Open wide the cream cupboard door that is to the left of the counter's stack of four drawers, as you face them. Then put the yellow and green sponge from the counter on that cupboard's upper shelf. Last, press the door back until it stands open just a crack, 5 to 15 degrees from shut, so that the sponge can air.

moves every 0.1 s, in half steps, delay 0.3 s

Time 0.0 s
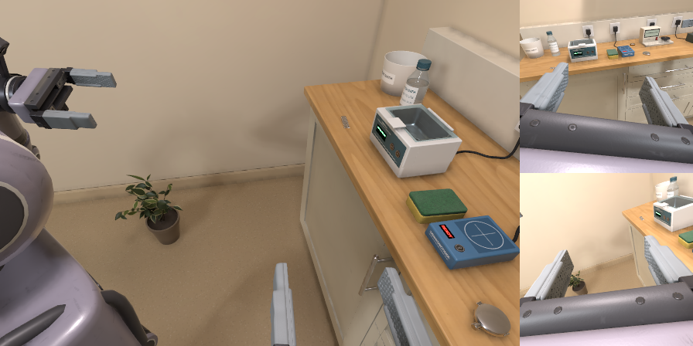C541 R516564290501507600600509499094e513631220 L428559372600507495494524403094e340614400

hold
R510512504497502497500 L509488503496498502500
R526532513493506496500 L523468508489494506500
R545554523486512495500 L540454513482488510500
R559572528483516492500 L551446516476484513500
R563584532480518492500 L557452518475484515500
R562590536479522494495 L561464519474482516500
R559592539479526496500 L561482519471480516500
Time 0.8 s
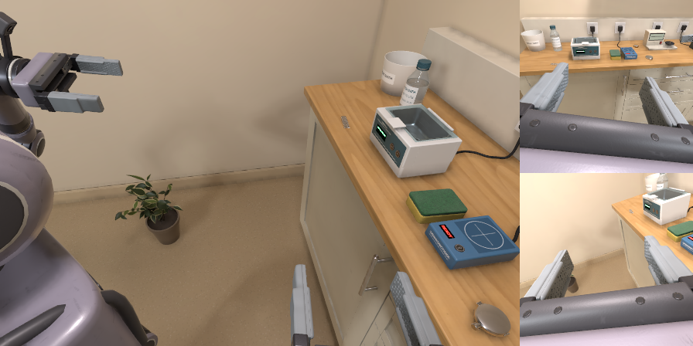C541 R525575295509516598599504490094e510635220 L436550374599514502500511401094e350599405

R555592541480528498491 L561500519471480516500
R548594545480530501500 L561520519471482516500
R541594547480530503495 L561534519471482516500
R535590547483532506500e510482490 L561550517471482516500
R528588546485534508495 L561568517471482516500
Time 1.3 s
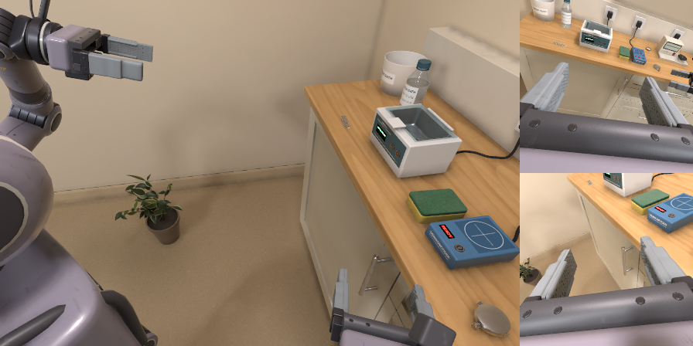C541 R541600306532534588594497467085e504639217 L453547380594531512517486402094e367585406

R520584546485534510500 L560582518472482515500
R516580548488534513494 L558590517474482516500
R511578546490536513500 L558594514474482516500
R507574545490536513494 L558594514474482516500
R504566542492532512500 L551588513475484515500
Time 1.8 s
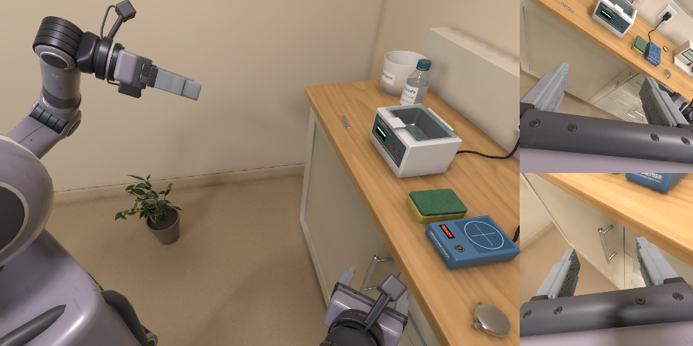C541 R548623319553549569580498440069e511634220 L470566384585550517537465414094e379588404

R502556535493528510500 L543576510478486512500
R495550534493524510495e524496553 L538568509482488510500
R495550534493522510500e556444537 L540568510482488510500
R501554528493524510500e559434539 L541570512481488512500
R502552524493524510497e541456547 L538566509481488512500
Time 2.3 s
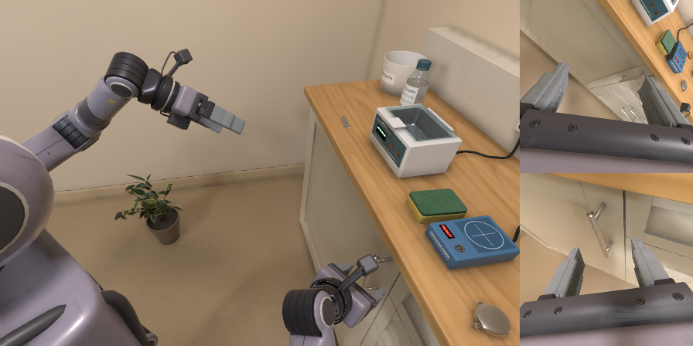C541 R549641330565560547559500419058e517639238 L483589388575564516554454430094e388596402

R499542521495520509500e521478547 L533556506483490509500
R498532517496514507500e511492538 L523540505489492506500
R499516510e503498520 L511520503494496503500
R499504504499502501500e500502506
R500500500e500500500 L500498500
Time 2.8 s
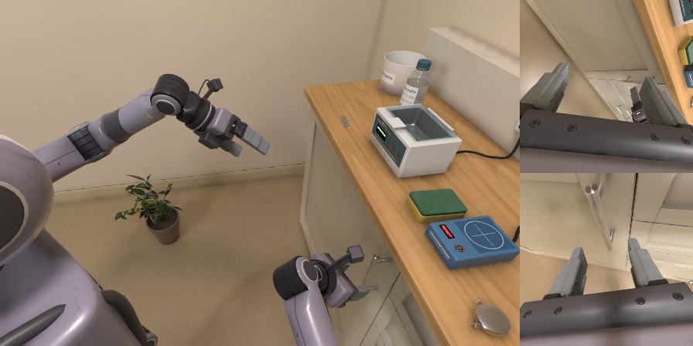C541 R550652336568566532542500409055e526629248 L492604390568573512565449443094e394601398

hold
R504504501500500500494
R520514508
R534528516500500500486e503496506
R546534518e506492508
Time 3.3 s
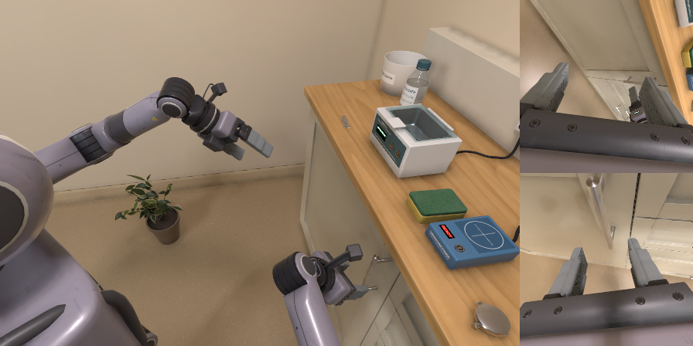C541 R550653337568567530540500408055e526629251 L493605390567573512565449444094e395601398

R547534520500500500487e503496511
R542532517e502498513
R532524513e500498511
R516512507e500500506
hold
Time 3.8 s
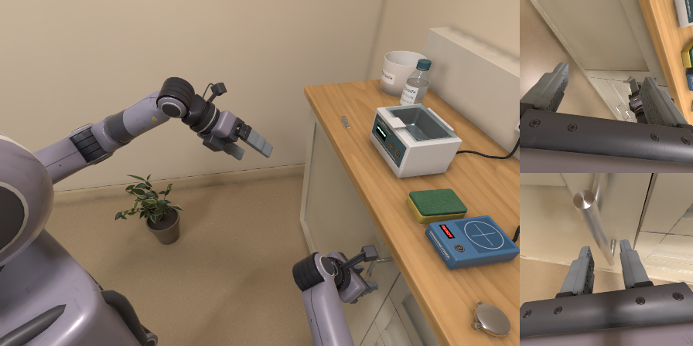C541 R562662341568567529540499408036e527628254 L493605390567573512565449444094e395601398

hold
R500498500500502500464
hold
hold
hold
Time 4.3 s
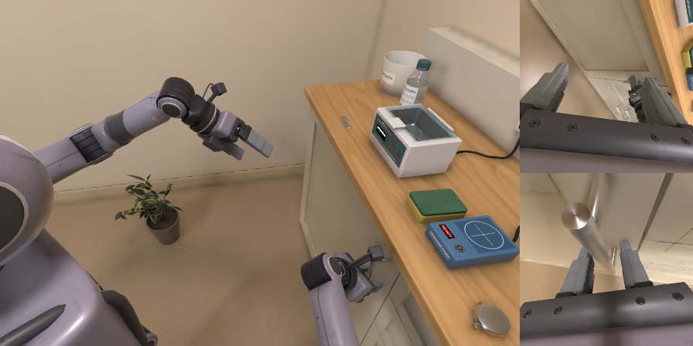C541 R564663342568567529539500408036e527628255 L493605390567573512565449444094e395601398

hold
hold
R496500502
R483500500e503494497
R466500498e507488498
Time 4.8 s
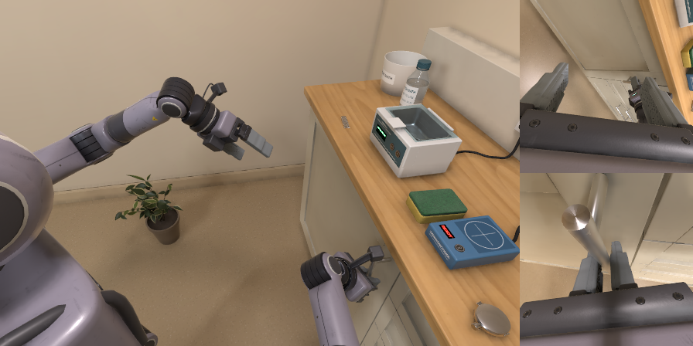C541 R564663342568567529539500408016e527628255 L493605390567573512565449444094e395601398

R446500499e508484500
R426500499e510482507
R402500501e510480518
R390500503e509480534
R386500508e504486548
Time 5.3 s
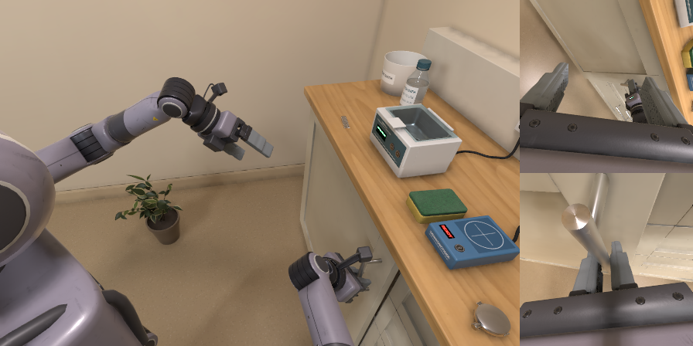C541 R557663342569567528537500407016e528626255 L494605390567573512565449444094e395601398

R389500510e496496560
R396498514e489504567
R411498515e488500565
R432498513e490492557
R455498510e494488541
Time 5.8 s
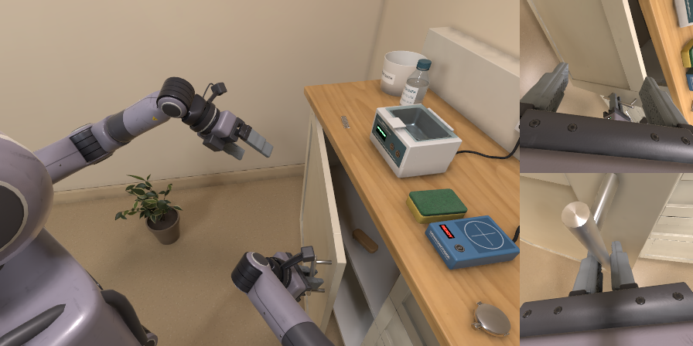C541 R526663344569567529538500408016e528623270 L493605390567573512565449444094e395601398

R479498505e498492520
R494498503
R499498501
hold
R499498501500498500520 L504504501
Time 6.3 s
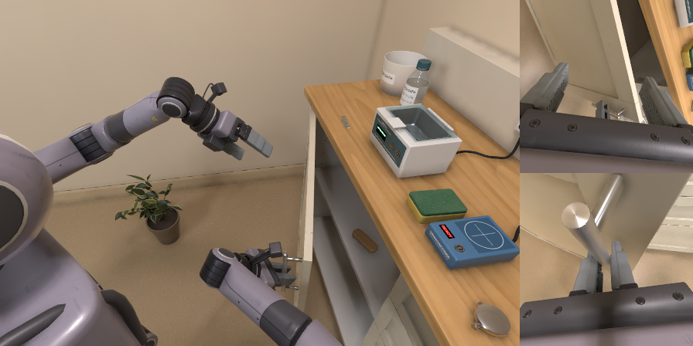C541 R515663346569567529538500408016e527622279 L493605390567573512565449444094e395601398

L516514501499498499500
L530524501498494496500
L544534500496492493500
R494494500500498500526 L552544500495492490500
R481484493499498501500e505482513 L558550503495492490500
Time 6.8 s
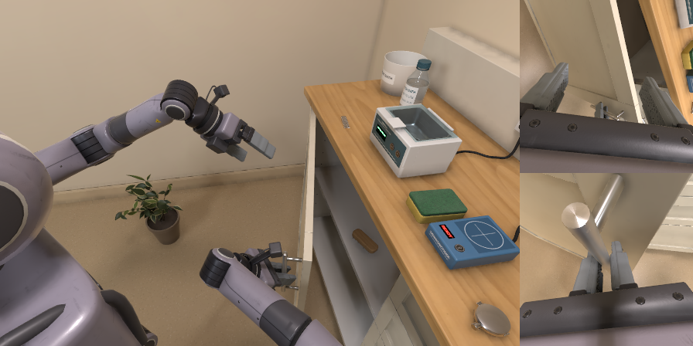C541 R515663346569567529538500408016e527622279 L496607390567573512566448445094e396602397

R471462489499498501507e506464525 L561550503497490492500
R473434491e509440534 L564550502497490492500
R483414495499500499504e510418537 L561550503495492490500
R497402500e511400527 L557550504497492492500
R509398503499502499506e513386512 L553550506498494493500
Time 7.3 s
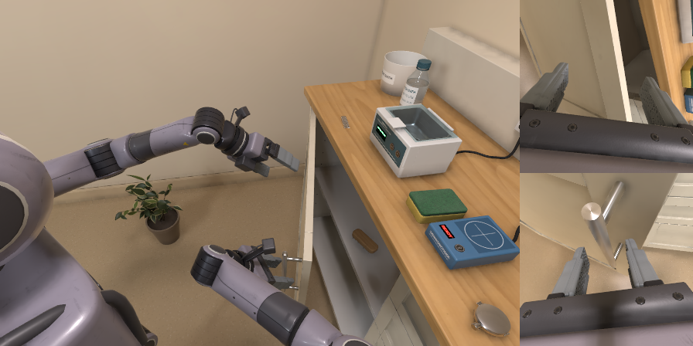C541 R510655345568567530540500408049e528614284 L513621391572567515566440454094e405609390

R514398505 L550552506498496496500
R523404505497502500510e502388486 L544552509
R551422501e506386456 L534550510
R575440499500502500509e515436432 L513542512501502501500
R593460500501502501500e516484430 L481524512502502507500
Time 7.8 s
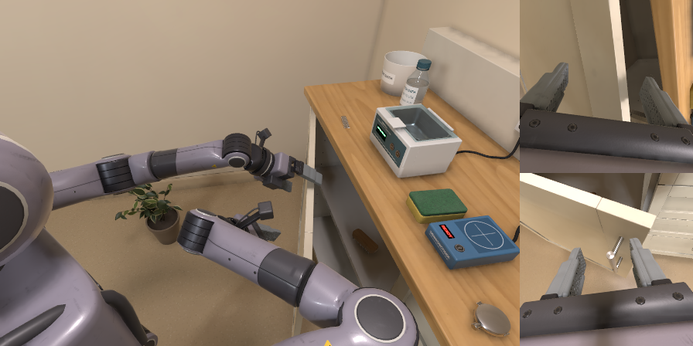C541 R511630345568567529540500408069e530593287 L526634392575564517565436458094e413612382

R599468506500504500500e515494437 L448504511503504511500
R598468513500510500500 L421500519508506515500
R598466521500516500500 L407496525512508519500
R597466526500518500500 L399492531516510524500
R596464527500518503503 L396488537519510524500
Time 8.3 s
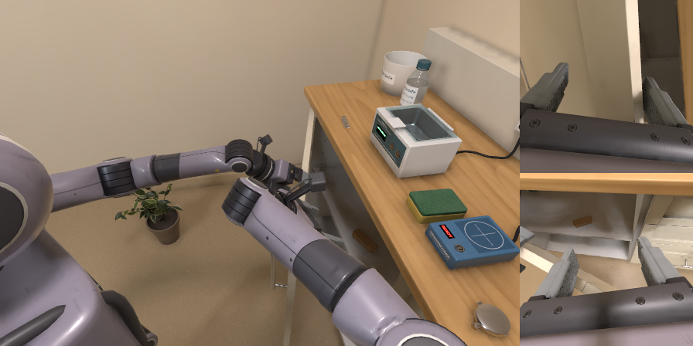C541 R536615346569568526535500406078e534577270 L519640396571569517567442454094e409615384

R594462528500520503500 L397486543522510521500
R593462530500520500500 L397486548525508521500
R589466529500518500500 L398486555527508518500
R581468525500516500500 L400486559527508518500
R561476519500514500500 L404486564526506516500
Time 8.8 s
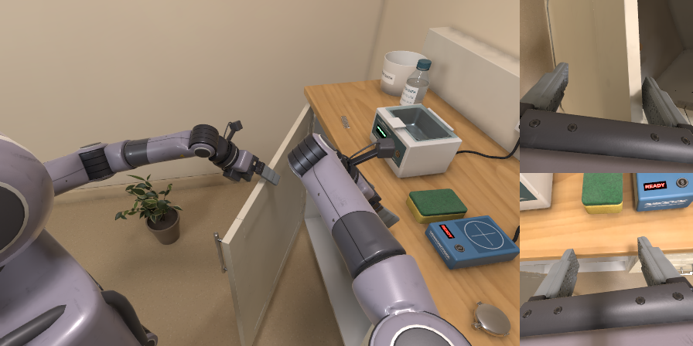C541 R562606353570570513518500402081e532575276 L492637406558577526572466440094e390613398

R540484516 L407486569524506515500
R519492509501504499500 L412486573523506516500
L413490577522504518500
R499500501 L419498577519506518500
L420506582519506521500
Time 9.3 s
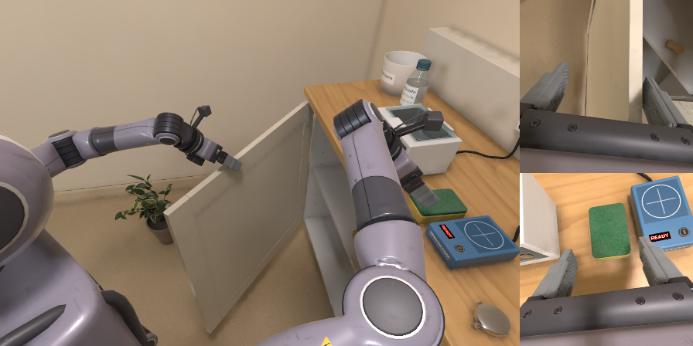C541 R577600357570571505508500400081e529574284 L467634424549577541571492430094e370608404

L425510586518506525500
L430514588516504526500
L433516591516506529500
L438516592516508529500
L443514595519508529500
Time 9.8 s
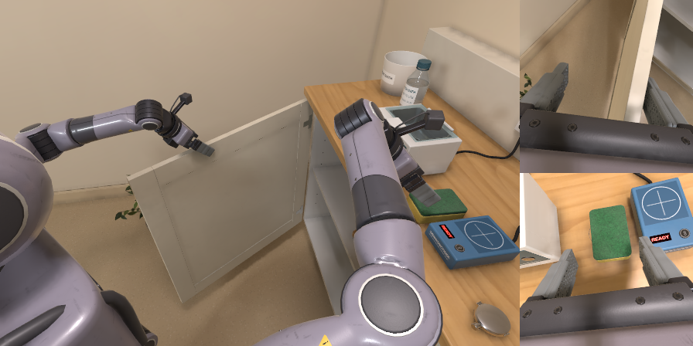C541 R577600357570571506507500400081e529574284 L446635446536578552566519427094e356605405

L449514595521508528500
L457514586522510523500
L468512572522510521500
L477508553522508515500
L485506536519508509500
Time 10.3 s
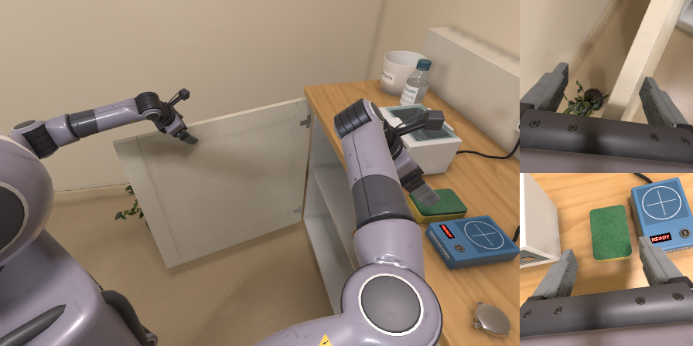C541 R577600357570571506507500400081e529574284 L431639471520575563551547428094e355603406

L488506527514506505500
L491504524511504503500
L493504519507502501500
L496502516506502500500
L500500508
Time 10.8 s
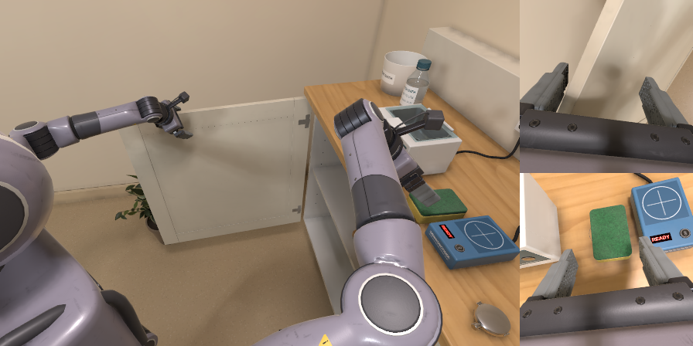C541 R577600357570571506507500400081e529574284 L426641482518566573541562434094e354604405

L499500501
L500500500500500500500
hold
R503504500
R514512502 L501500499
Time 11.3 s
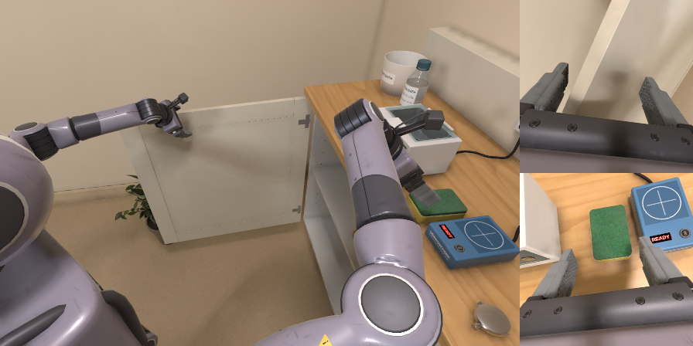C541 R577600357570571506507500400081e529574284 L426641484519564575541564435094e354605405

R524522504500502500503
R530528503
R533530503500502500500
R533530503
R527532503499502499500
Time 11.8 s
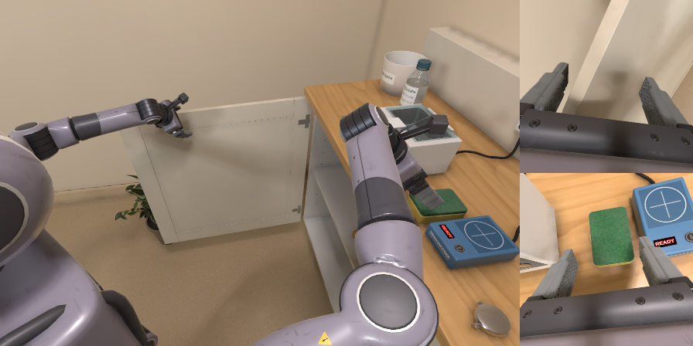C541 R581604358570571505507500400081e529576286 L426641484519564575541564435094e354605405

R523530502
R517530502
R511526500
R507522501
hold
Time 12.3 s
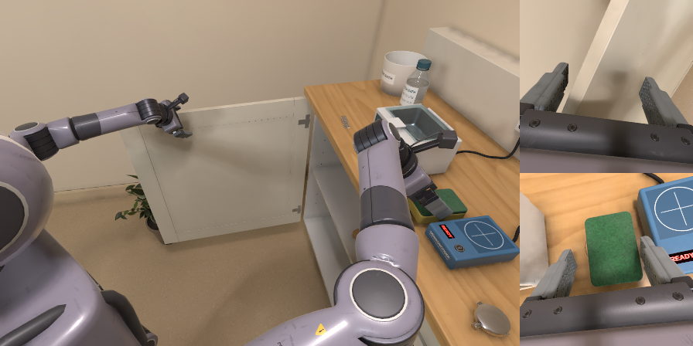C541 R588612358571571503505499400084e528580288 L426641484519564575541564435094e354605405

hold
R500500500501500501460
R500500500501500501460
R500500500500500500460
hold
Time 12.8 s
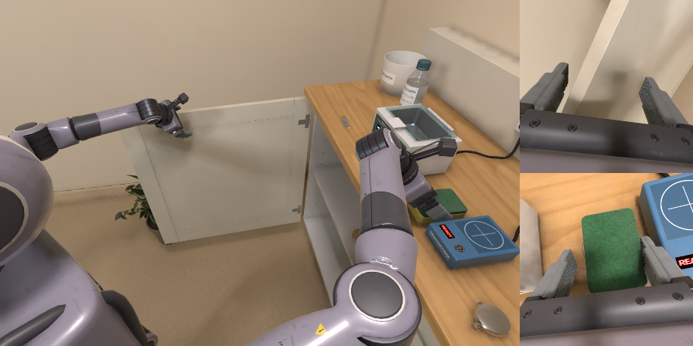C541 R589615359571571503505500400084e529582289 L426641484519564575541564435094e354605405

R500500500500500500464
R500502500
R500504500500500500496
R497488500
R493464499500500500490
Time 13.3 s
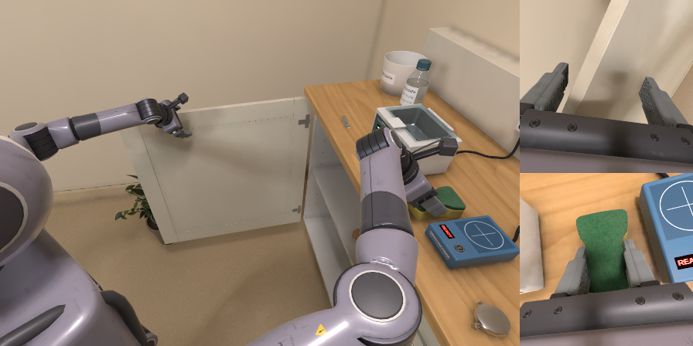C541 R589615358571571503505500400044e529582289 L426641484519564575541564435094e354605405

R482440502500500500490
R468426505500498500507e490456502
R472448506e491468497
R487480502
hold
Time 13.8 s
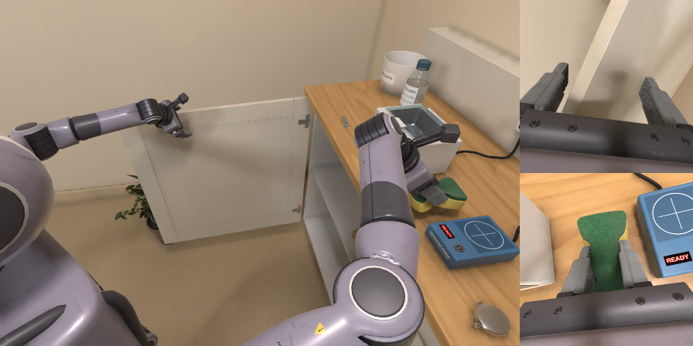C541 R585604359571571504506500400035e527576288 L426641484519564575541564435094e354605405

hold
hold
R476502508500496500500
R448506514501494499500
R421508522500490497500
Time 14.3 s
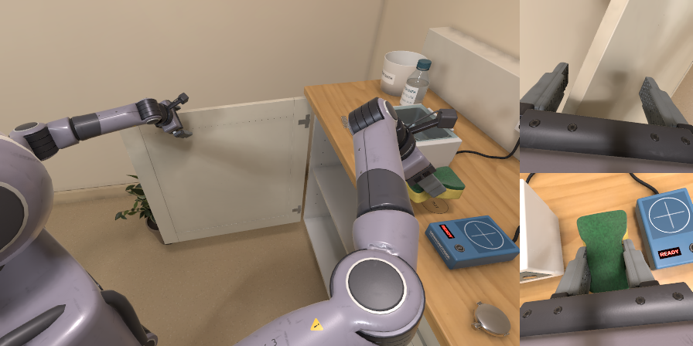C541 R583601359571571504506500400044e527574289 L426641484519564575541564435094e354605405

R407510528500488497500
R398512533501486499500
R395516533501486499500
R398526538500486497500
R406538544501484496500
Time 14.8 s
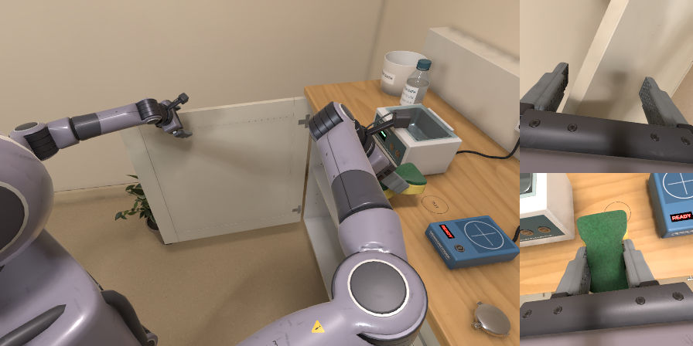C541 R562603366572569512516500401044e527574289 L426641484519564575541564435094e354605405

R418556549501480496500
R432568551501480496500
R451578552501480496500e483530536
R467580549501480496500e485532530
R483568539501486499500
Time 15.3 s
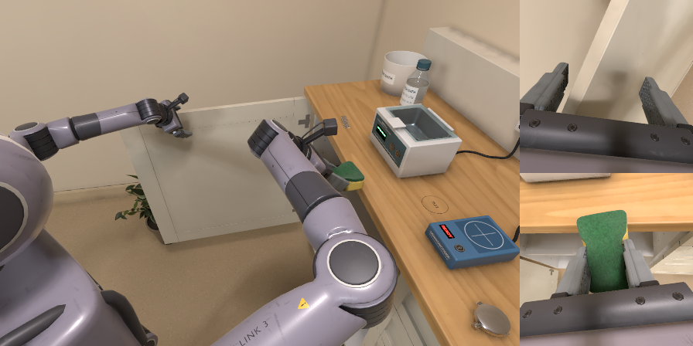C541 R538615378572565524532500405044e523579298 L426641484519564575541564435094e354605405

R492550529501490499500
R496526516
hold
R500500500500498500500
R500500500
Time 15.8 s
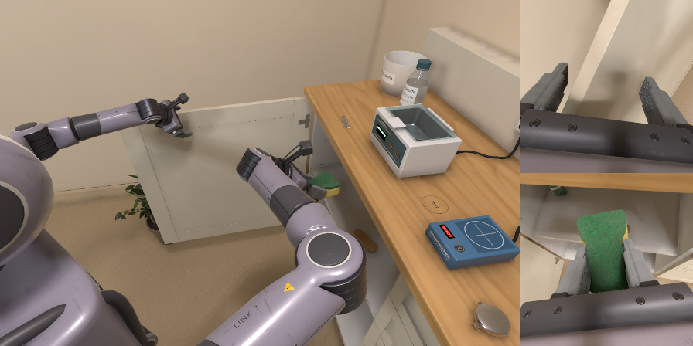C541 R534631388570563533542500409044e520586304 L426641484519564575541564435094e354605405

hold
R500500500
R500506500e500504500 Le500504500
R500512500e500512500 L500498500e500508500
R500516500e500516500 Le499510501
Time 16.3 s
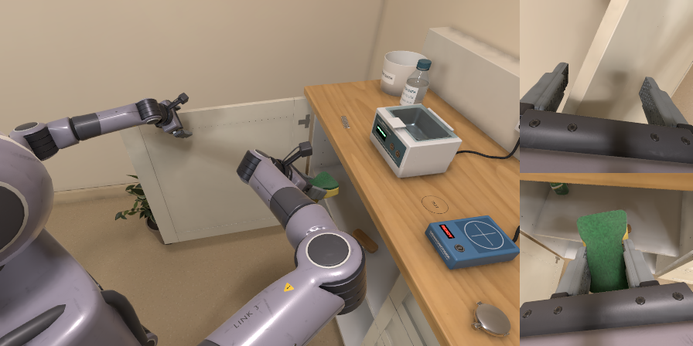C541 R534631388570563533543500410044e520586304 L426641484519564575541564435094e354605405

R501518499e500520500 Le499512501
R500524500e500524500 Le499514501
R500528500e500528500 Le500516503
R500532500e500532500 Le499518501
R500532500e500534500 Le501520501
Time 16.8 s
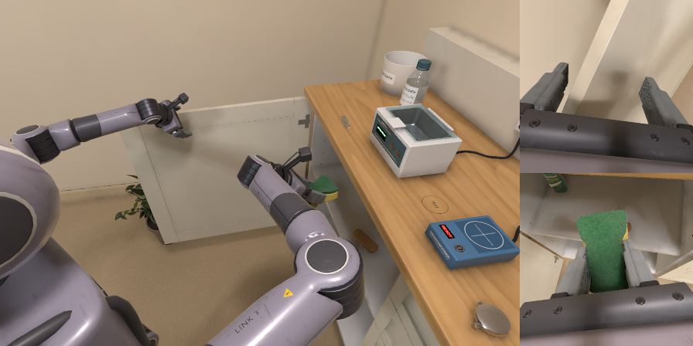C541 R534636388570563533543500410044e520591304 L426641484519564575541564435094e354608406

R500534500e500536500 Le501522501
R500540500e500540500 Le503524503
R500542500e500542500 Le501526501
R500542500e500542500 Le504524501
R500544500e500540500 Le504522501
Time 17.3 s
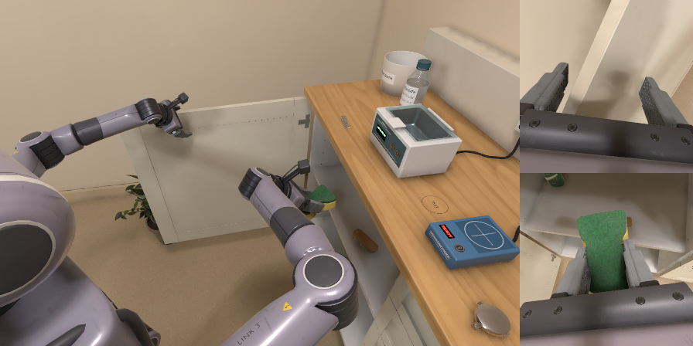C541 R534646388570563533543500410044e520600304 L426641484519564575541564435094e354613406

R500544500e500540500 Le504522501
R500544500e500542500 Le507524501
R500542500e500540500 Le507522501
R500540500e500538500 L501500501e507522501
R500536500e500538500 Le507522501
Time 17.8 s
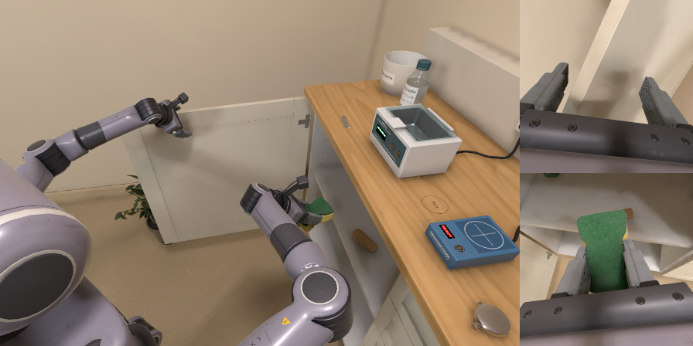C541 R534658388570563533543500410044e520612304 L426641484519564575541564435094e355620406

R500536500e500538500 Le506522500
R500536500e500538500 Le506522500
R500534500e500536500 Le506520500
R500532500e500532500 Le507518498
R500528500e500532500 Le510522498
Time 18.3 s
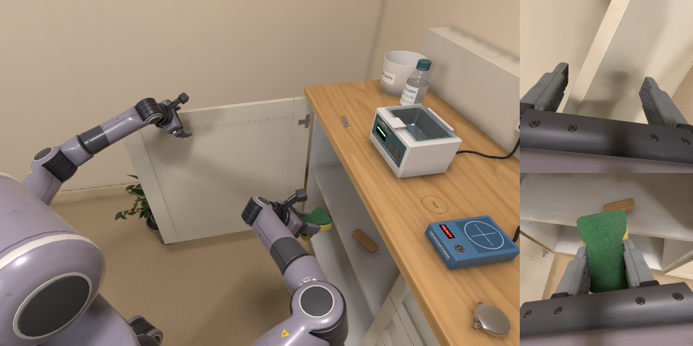C541 R534668388570563533543500410044e520622304 L426641484519564575541564435094e357626406

R500524500e500528500 L500502500e508520500
R500518500e500522500 Le506512500
R500516500e500516500
R500514500e500512500
hold
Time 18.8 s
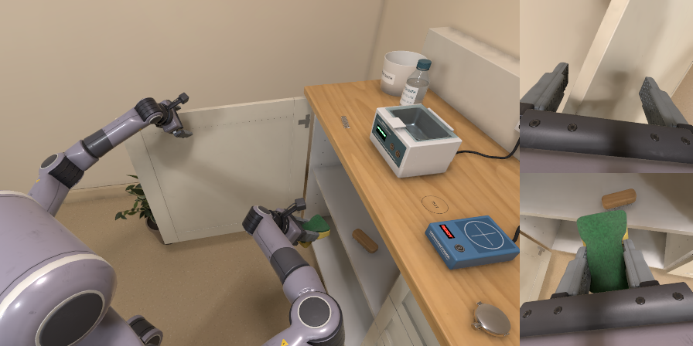C541 R534675388570563533543500410044e520630304 L426641484519564575541564435094e359631406

hold
hold
R518510487500502500500
R539520473500504500500
R560530460501506499500
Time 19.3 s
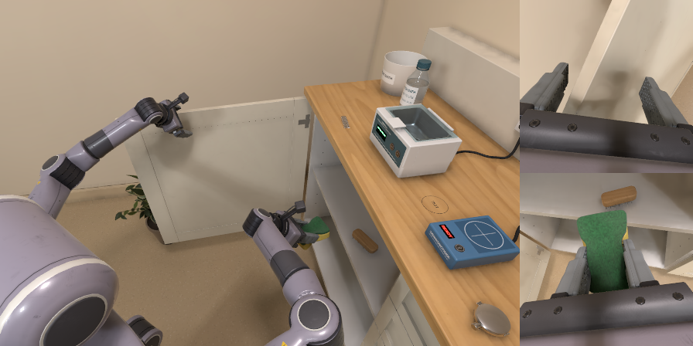C541 R534677388570563533543500410044e520632304 L426641484519564575541564435094e359631406

R569536453501506499500
R579542445501506499500
R582542445501506499500
R582542445501508499500
R582540445501508499500e521514454
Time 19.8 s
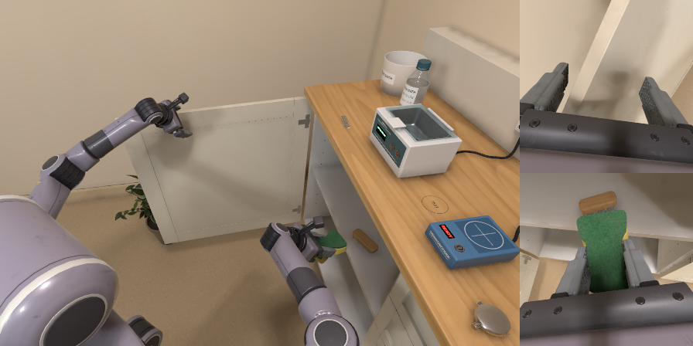C541 R550685377573562530538500408044e527636293 L426641484519564575541564435094e359631406

R582540451500506497500e515512464
R582536462500506497500
R582536481500504500500
R581534499
R574530515
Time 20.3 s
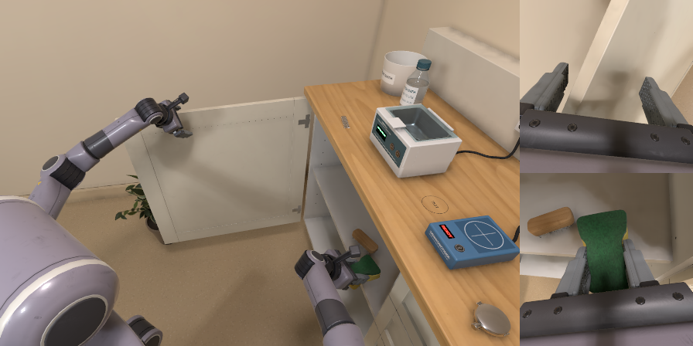C541 R570695365575560526533500406044e532639283 L426641484518564575541564435094e359632406

R566528521501500499500
R544530517
R522530512500500500540
R506518505500500500540
R500506503500500500540
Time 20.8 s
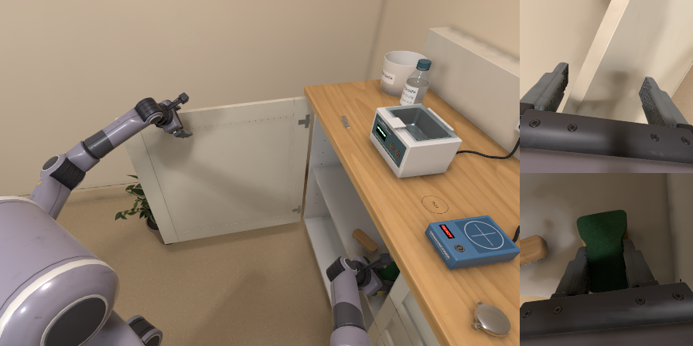C541 R592705365576560525531500405044e529648288 L426641484518564575541564435094e359632406

R499500501500500500540
R499500501500500500540
R499500501501500501540
R500500500500500500514
hold
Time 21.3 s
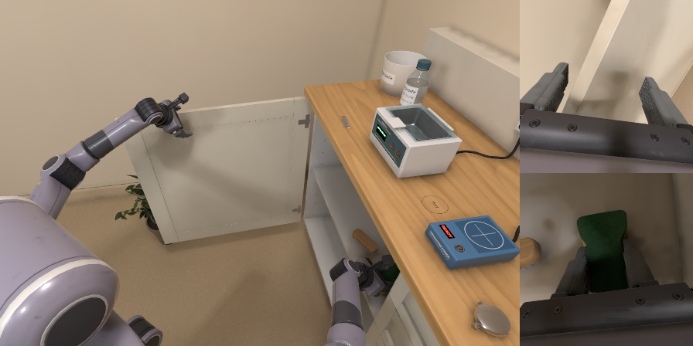C541 R592707366576560525531500405074e528649289 L426641484518564575541564435094e359632406

hold
hold
R497498500
R489482497
R480464492
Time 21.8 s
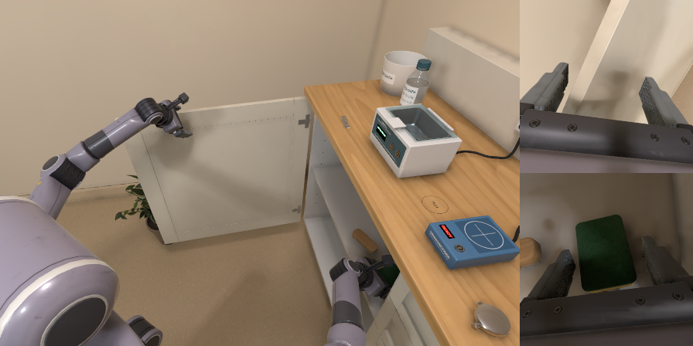C541 R593707366576560525531500405088e528649289 L426641484518564575541564435094e359632406

R468452487
R454450484e516462466
R436458478e515464464
R423470471e513470463
R429478474
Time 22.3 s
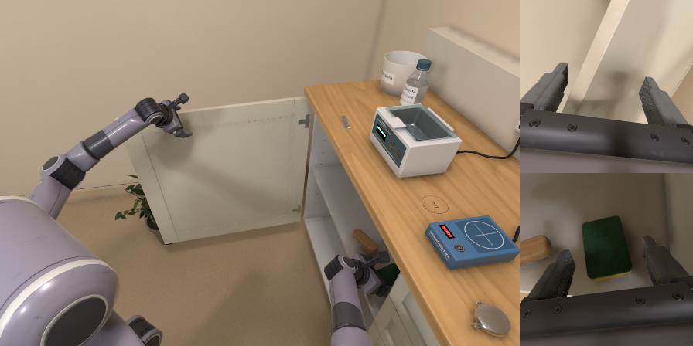C541 R585698364576560525531500405088e532643283 L426641484518564575541564435094e359632406

R443488479
R469494490
R489498497
hold
hold
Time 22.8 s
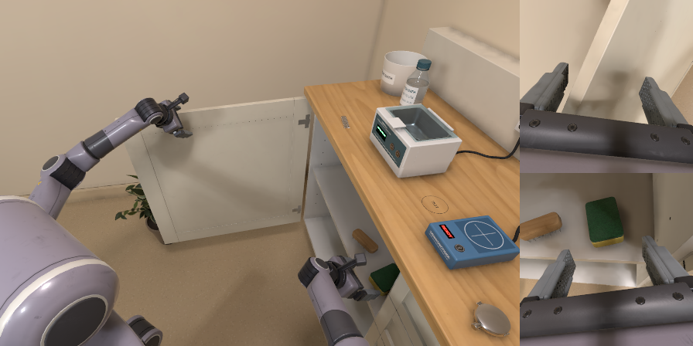C541 R569692358576560525531500405088e534638277 L426641484518564575541564435094e359632406

R479496496 L494498480496498499500
R453490491 L487498458493494499500
R430480484500498500500 L489496445491494497500
R420474474 L495496435490492496500
R424464455497494500500 L510494422486492492500
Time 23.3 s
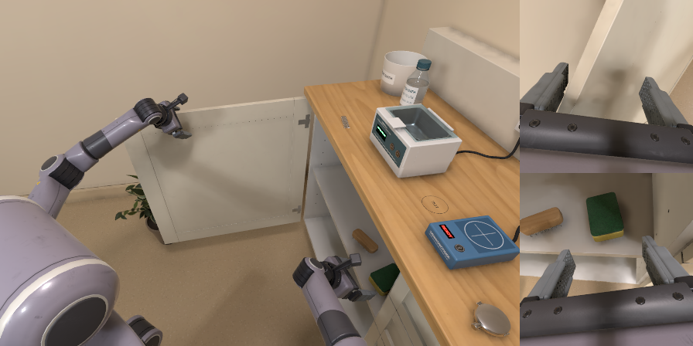C541 R564691358576560525531500405088e534637277 L425641480518566573542562434094e357632406

R439456437493490502500e508472450 L526492409481492488500
R464450422492488500500e508466428 L540488400478492485500
R485450414490486499500 L547488398477492481500
R496446414487484499500 L554488399480492478500
R499436422486482500500 L558486404482492475500
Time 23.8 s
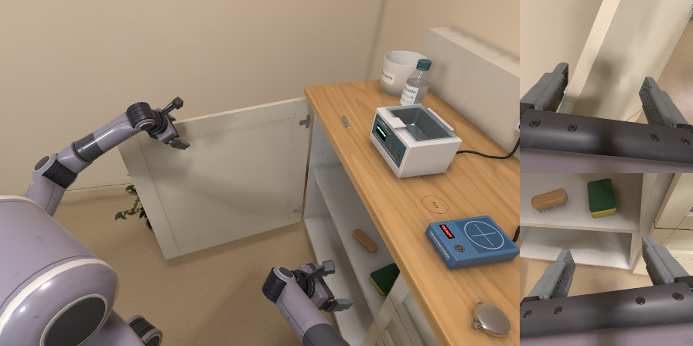C541 R547682346574561528537498407088e535634270 L428639461519573566550550430094e354631406

R497422442484476499500 L564488406482494475500
R492410468483472500500 L568488408485496475500
R487404499482472499500 L571488410485496475500
R485404524480472498503 L574488416485496475500
R481408543482472499500e497448535 L578490420485496478500
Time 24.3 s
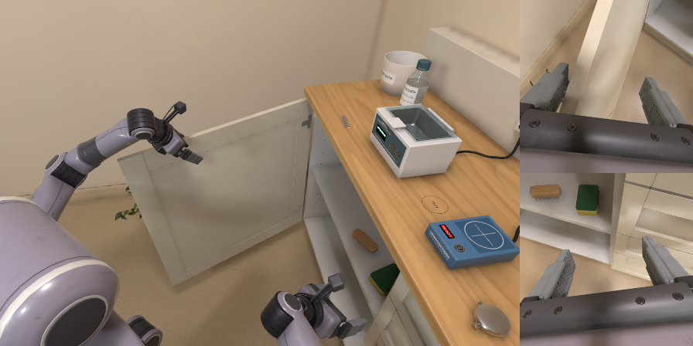C541 R544662326568565535556485419088e534628241 L445635431533578553564523427094e365630406

R480412553484472499500e493444548 L580492421485496481500
R479416560484474499500e492446555 L583498424482496481500
R481420564484476499504e486446564 L587504428478496482500
R478420567484476499500e483450564 L591510432477498484500
R479422566486476498500 L594514435476496485500
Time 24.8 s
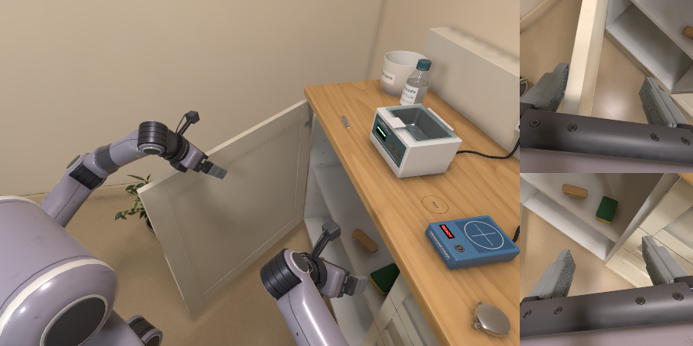C541 R539637337558571540575473440091e532615251 L466633409547577544570498429094e382629403

R481424564487476499500 L595514441473494485500
R482428560487478499500 L595512444470494482500
R484444549490482499500 L598514449470494482500
R488462533494488497500 L598516455471494481500
R496480516499494499500 L588514462475494479500
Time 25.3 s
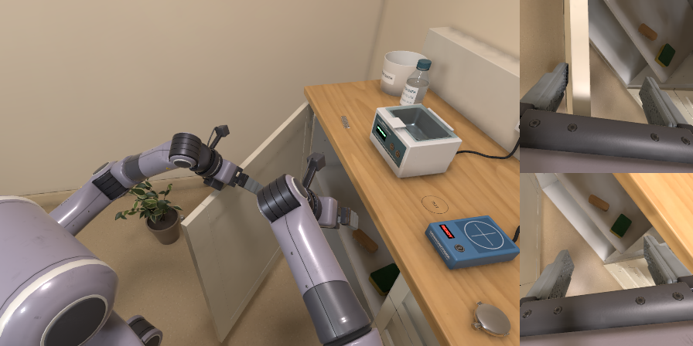C541 R533616355549577542586465463092e525602269 L492636392556578527571471436094e401631394

L576512472480492478500
L559508481484492479500
L544506489488494481500
L532504495494494483500
R500500500 L527504495495496487500
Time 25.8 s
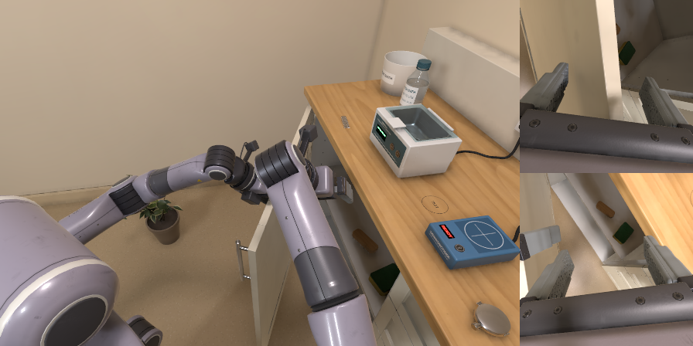C541 R531610359547578543588464469092e523599274 L513639383567573515568447449094e412634386

L520504497497498492500
L516502498498498493500
L501488493
L484470488
L461454488
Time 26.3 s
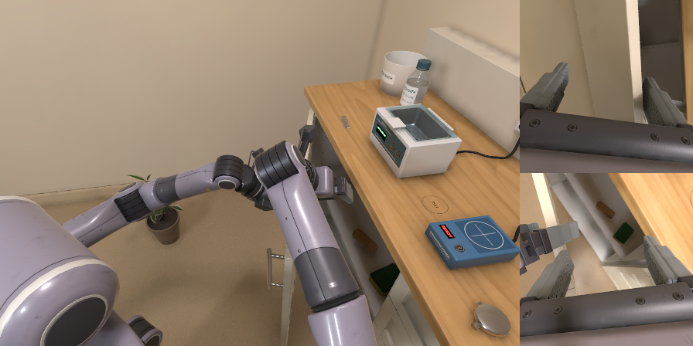C541 R531610359547577543588464469092e523599274 L521640381575564513563436456094e415638383

L446448490
L433446492
L429446491
L430448492
L436454492
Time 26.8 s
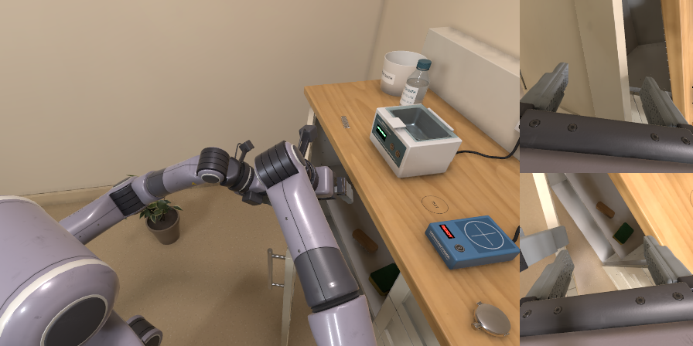C541 R531610359547577543588464469092e523599274 L510629378576564514562436455094e410634388

L450464494
L465474497
L482488496
L494496500
hold
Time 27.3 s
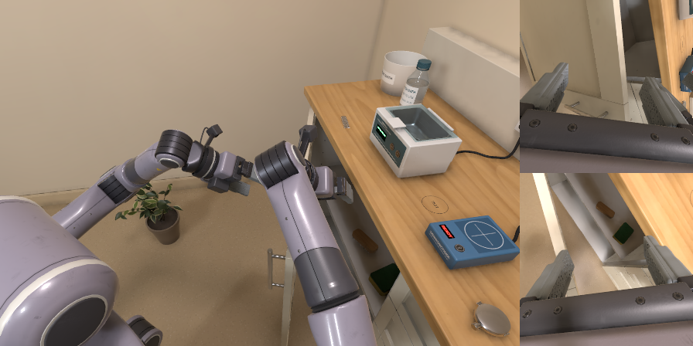C541 R531610359547577543588464469092e523599274 L495618376576564514562436455094e403630393

hold
R487498502504500507495
R472500501510500512491
R447516492513498518500
R427536484516498521500
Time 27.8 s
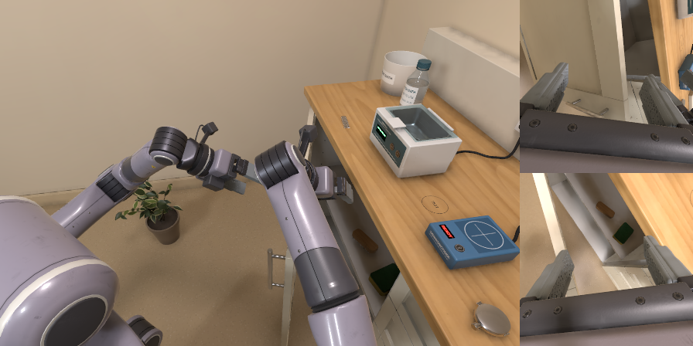C541 R530610359545578544589466468092e523599274 L494617376576564514562436455094e403629393

R433556489513500518500
R455570501509500514500e515522487
R482572516
R506564522
R526554522
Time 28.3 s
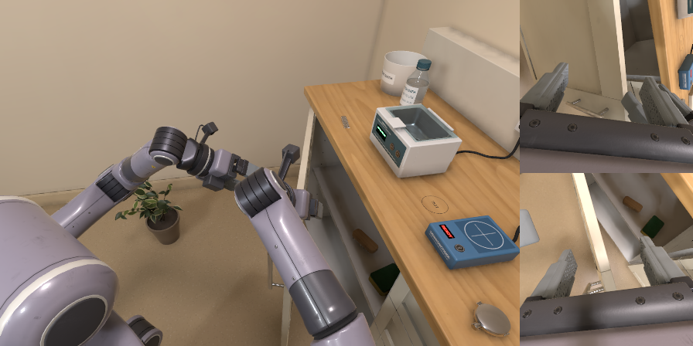C541 R515621358533577554593484466083e527604269 L494617376576564514562436455094e403629393

R540540513497498497494
R548522501496500493500
R551510493493500490485
R545504490488500486500
R542502490487502482488
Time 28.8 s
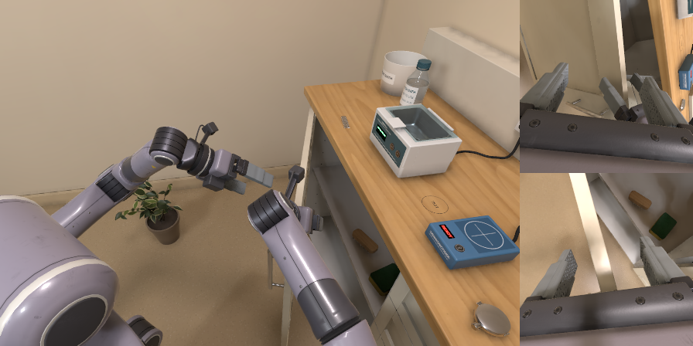C541 R523634362534578553592482466083e530610270 L494617376576564514562436455094e403629393

R534502493490500485500
R530502495491498489500
R527502495493498490500
R520498497494500492500
R512484490
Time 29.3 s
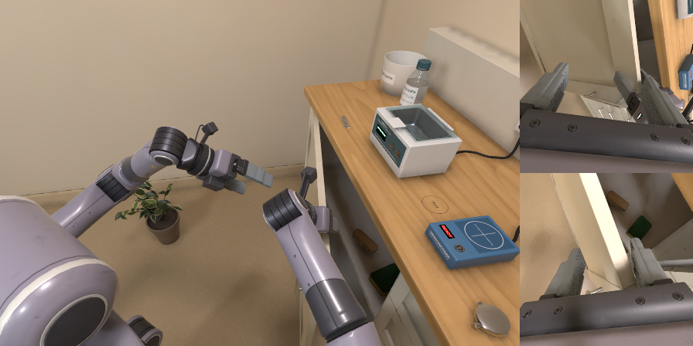C541 R533635360544578545589468469061e530610269 L494617376576564514562436455094e403629393

R501468482500500500497
R484450471500500500497
R468438467
R458432463e484464485
R454434465e481462488
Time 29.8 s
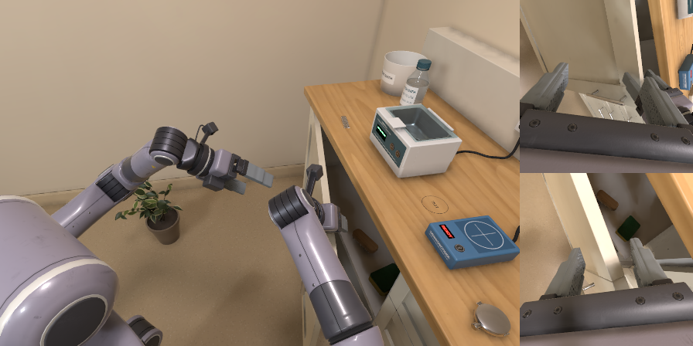C541 R535630357546578543588464470061e529609268 L494617376576564514562436455094e403629393

R454436467
R457444470
R467456477500502500500
R477468484
R488484492
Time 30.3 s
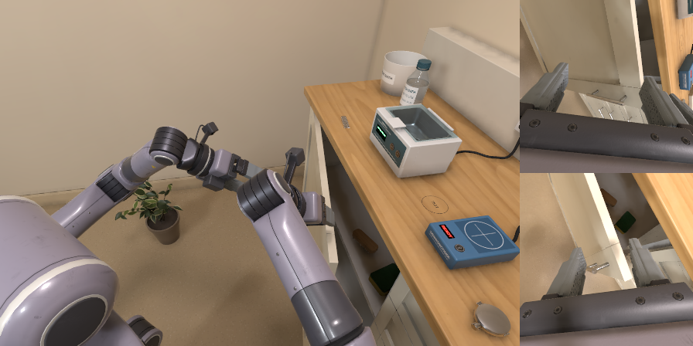C541 R522611346546577543588464471058e525599264 L494617376576564514562436455094e403629393

hold
hold
hold
hold
hold
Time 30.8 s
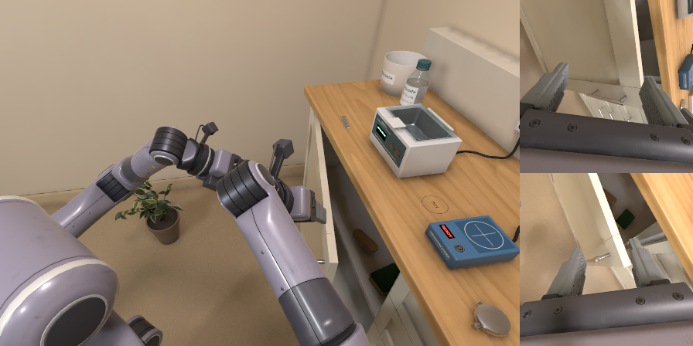C541 R519607344547577543588464470058e523597264 L494617376576564514562436455094e403629393

hold
hold
hold
hold
hold
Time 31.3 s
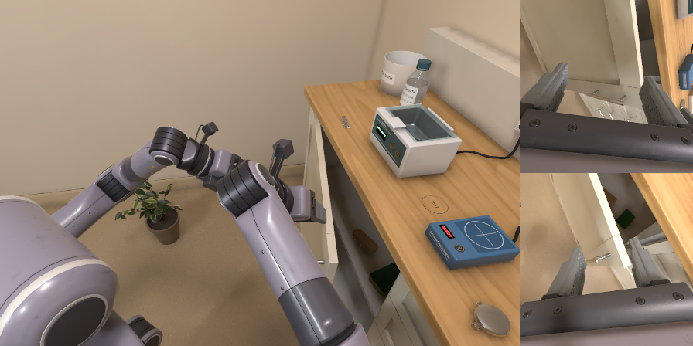C541 R519607344547577543588464470058e523597264 L494617376576564514562436455094e403629393

hold
hold
hold
hold
hold
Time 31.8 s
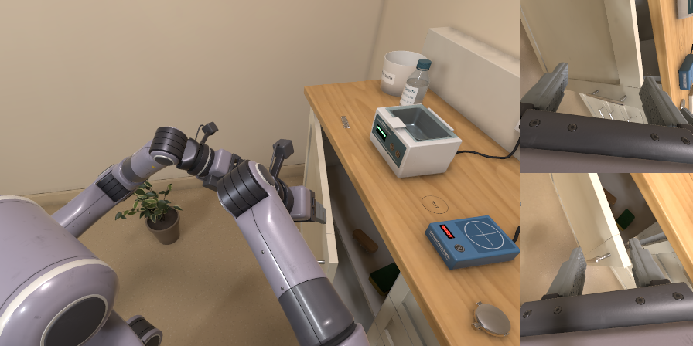C541 R519607344547577543588464470058e523597264 L494617376576564514562436455094e403629393

hold
hold
hold
hold
hold
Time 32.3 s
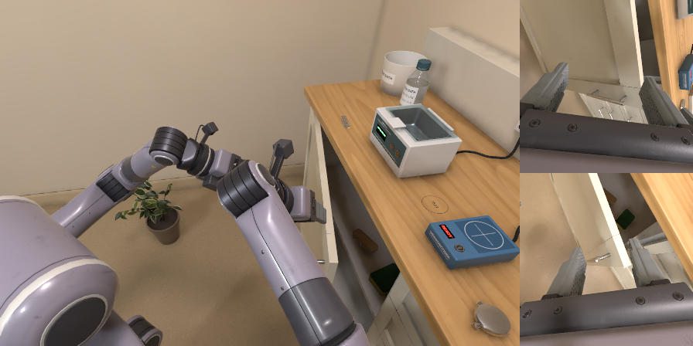C541 R519607344547577543588464470058e523597264 L494617376576564514562436455094e403629393

done
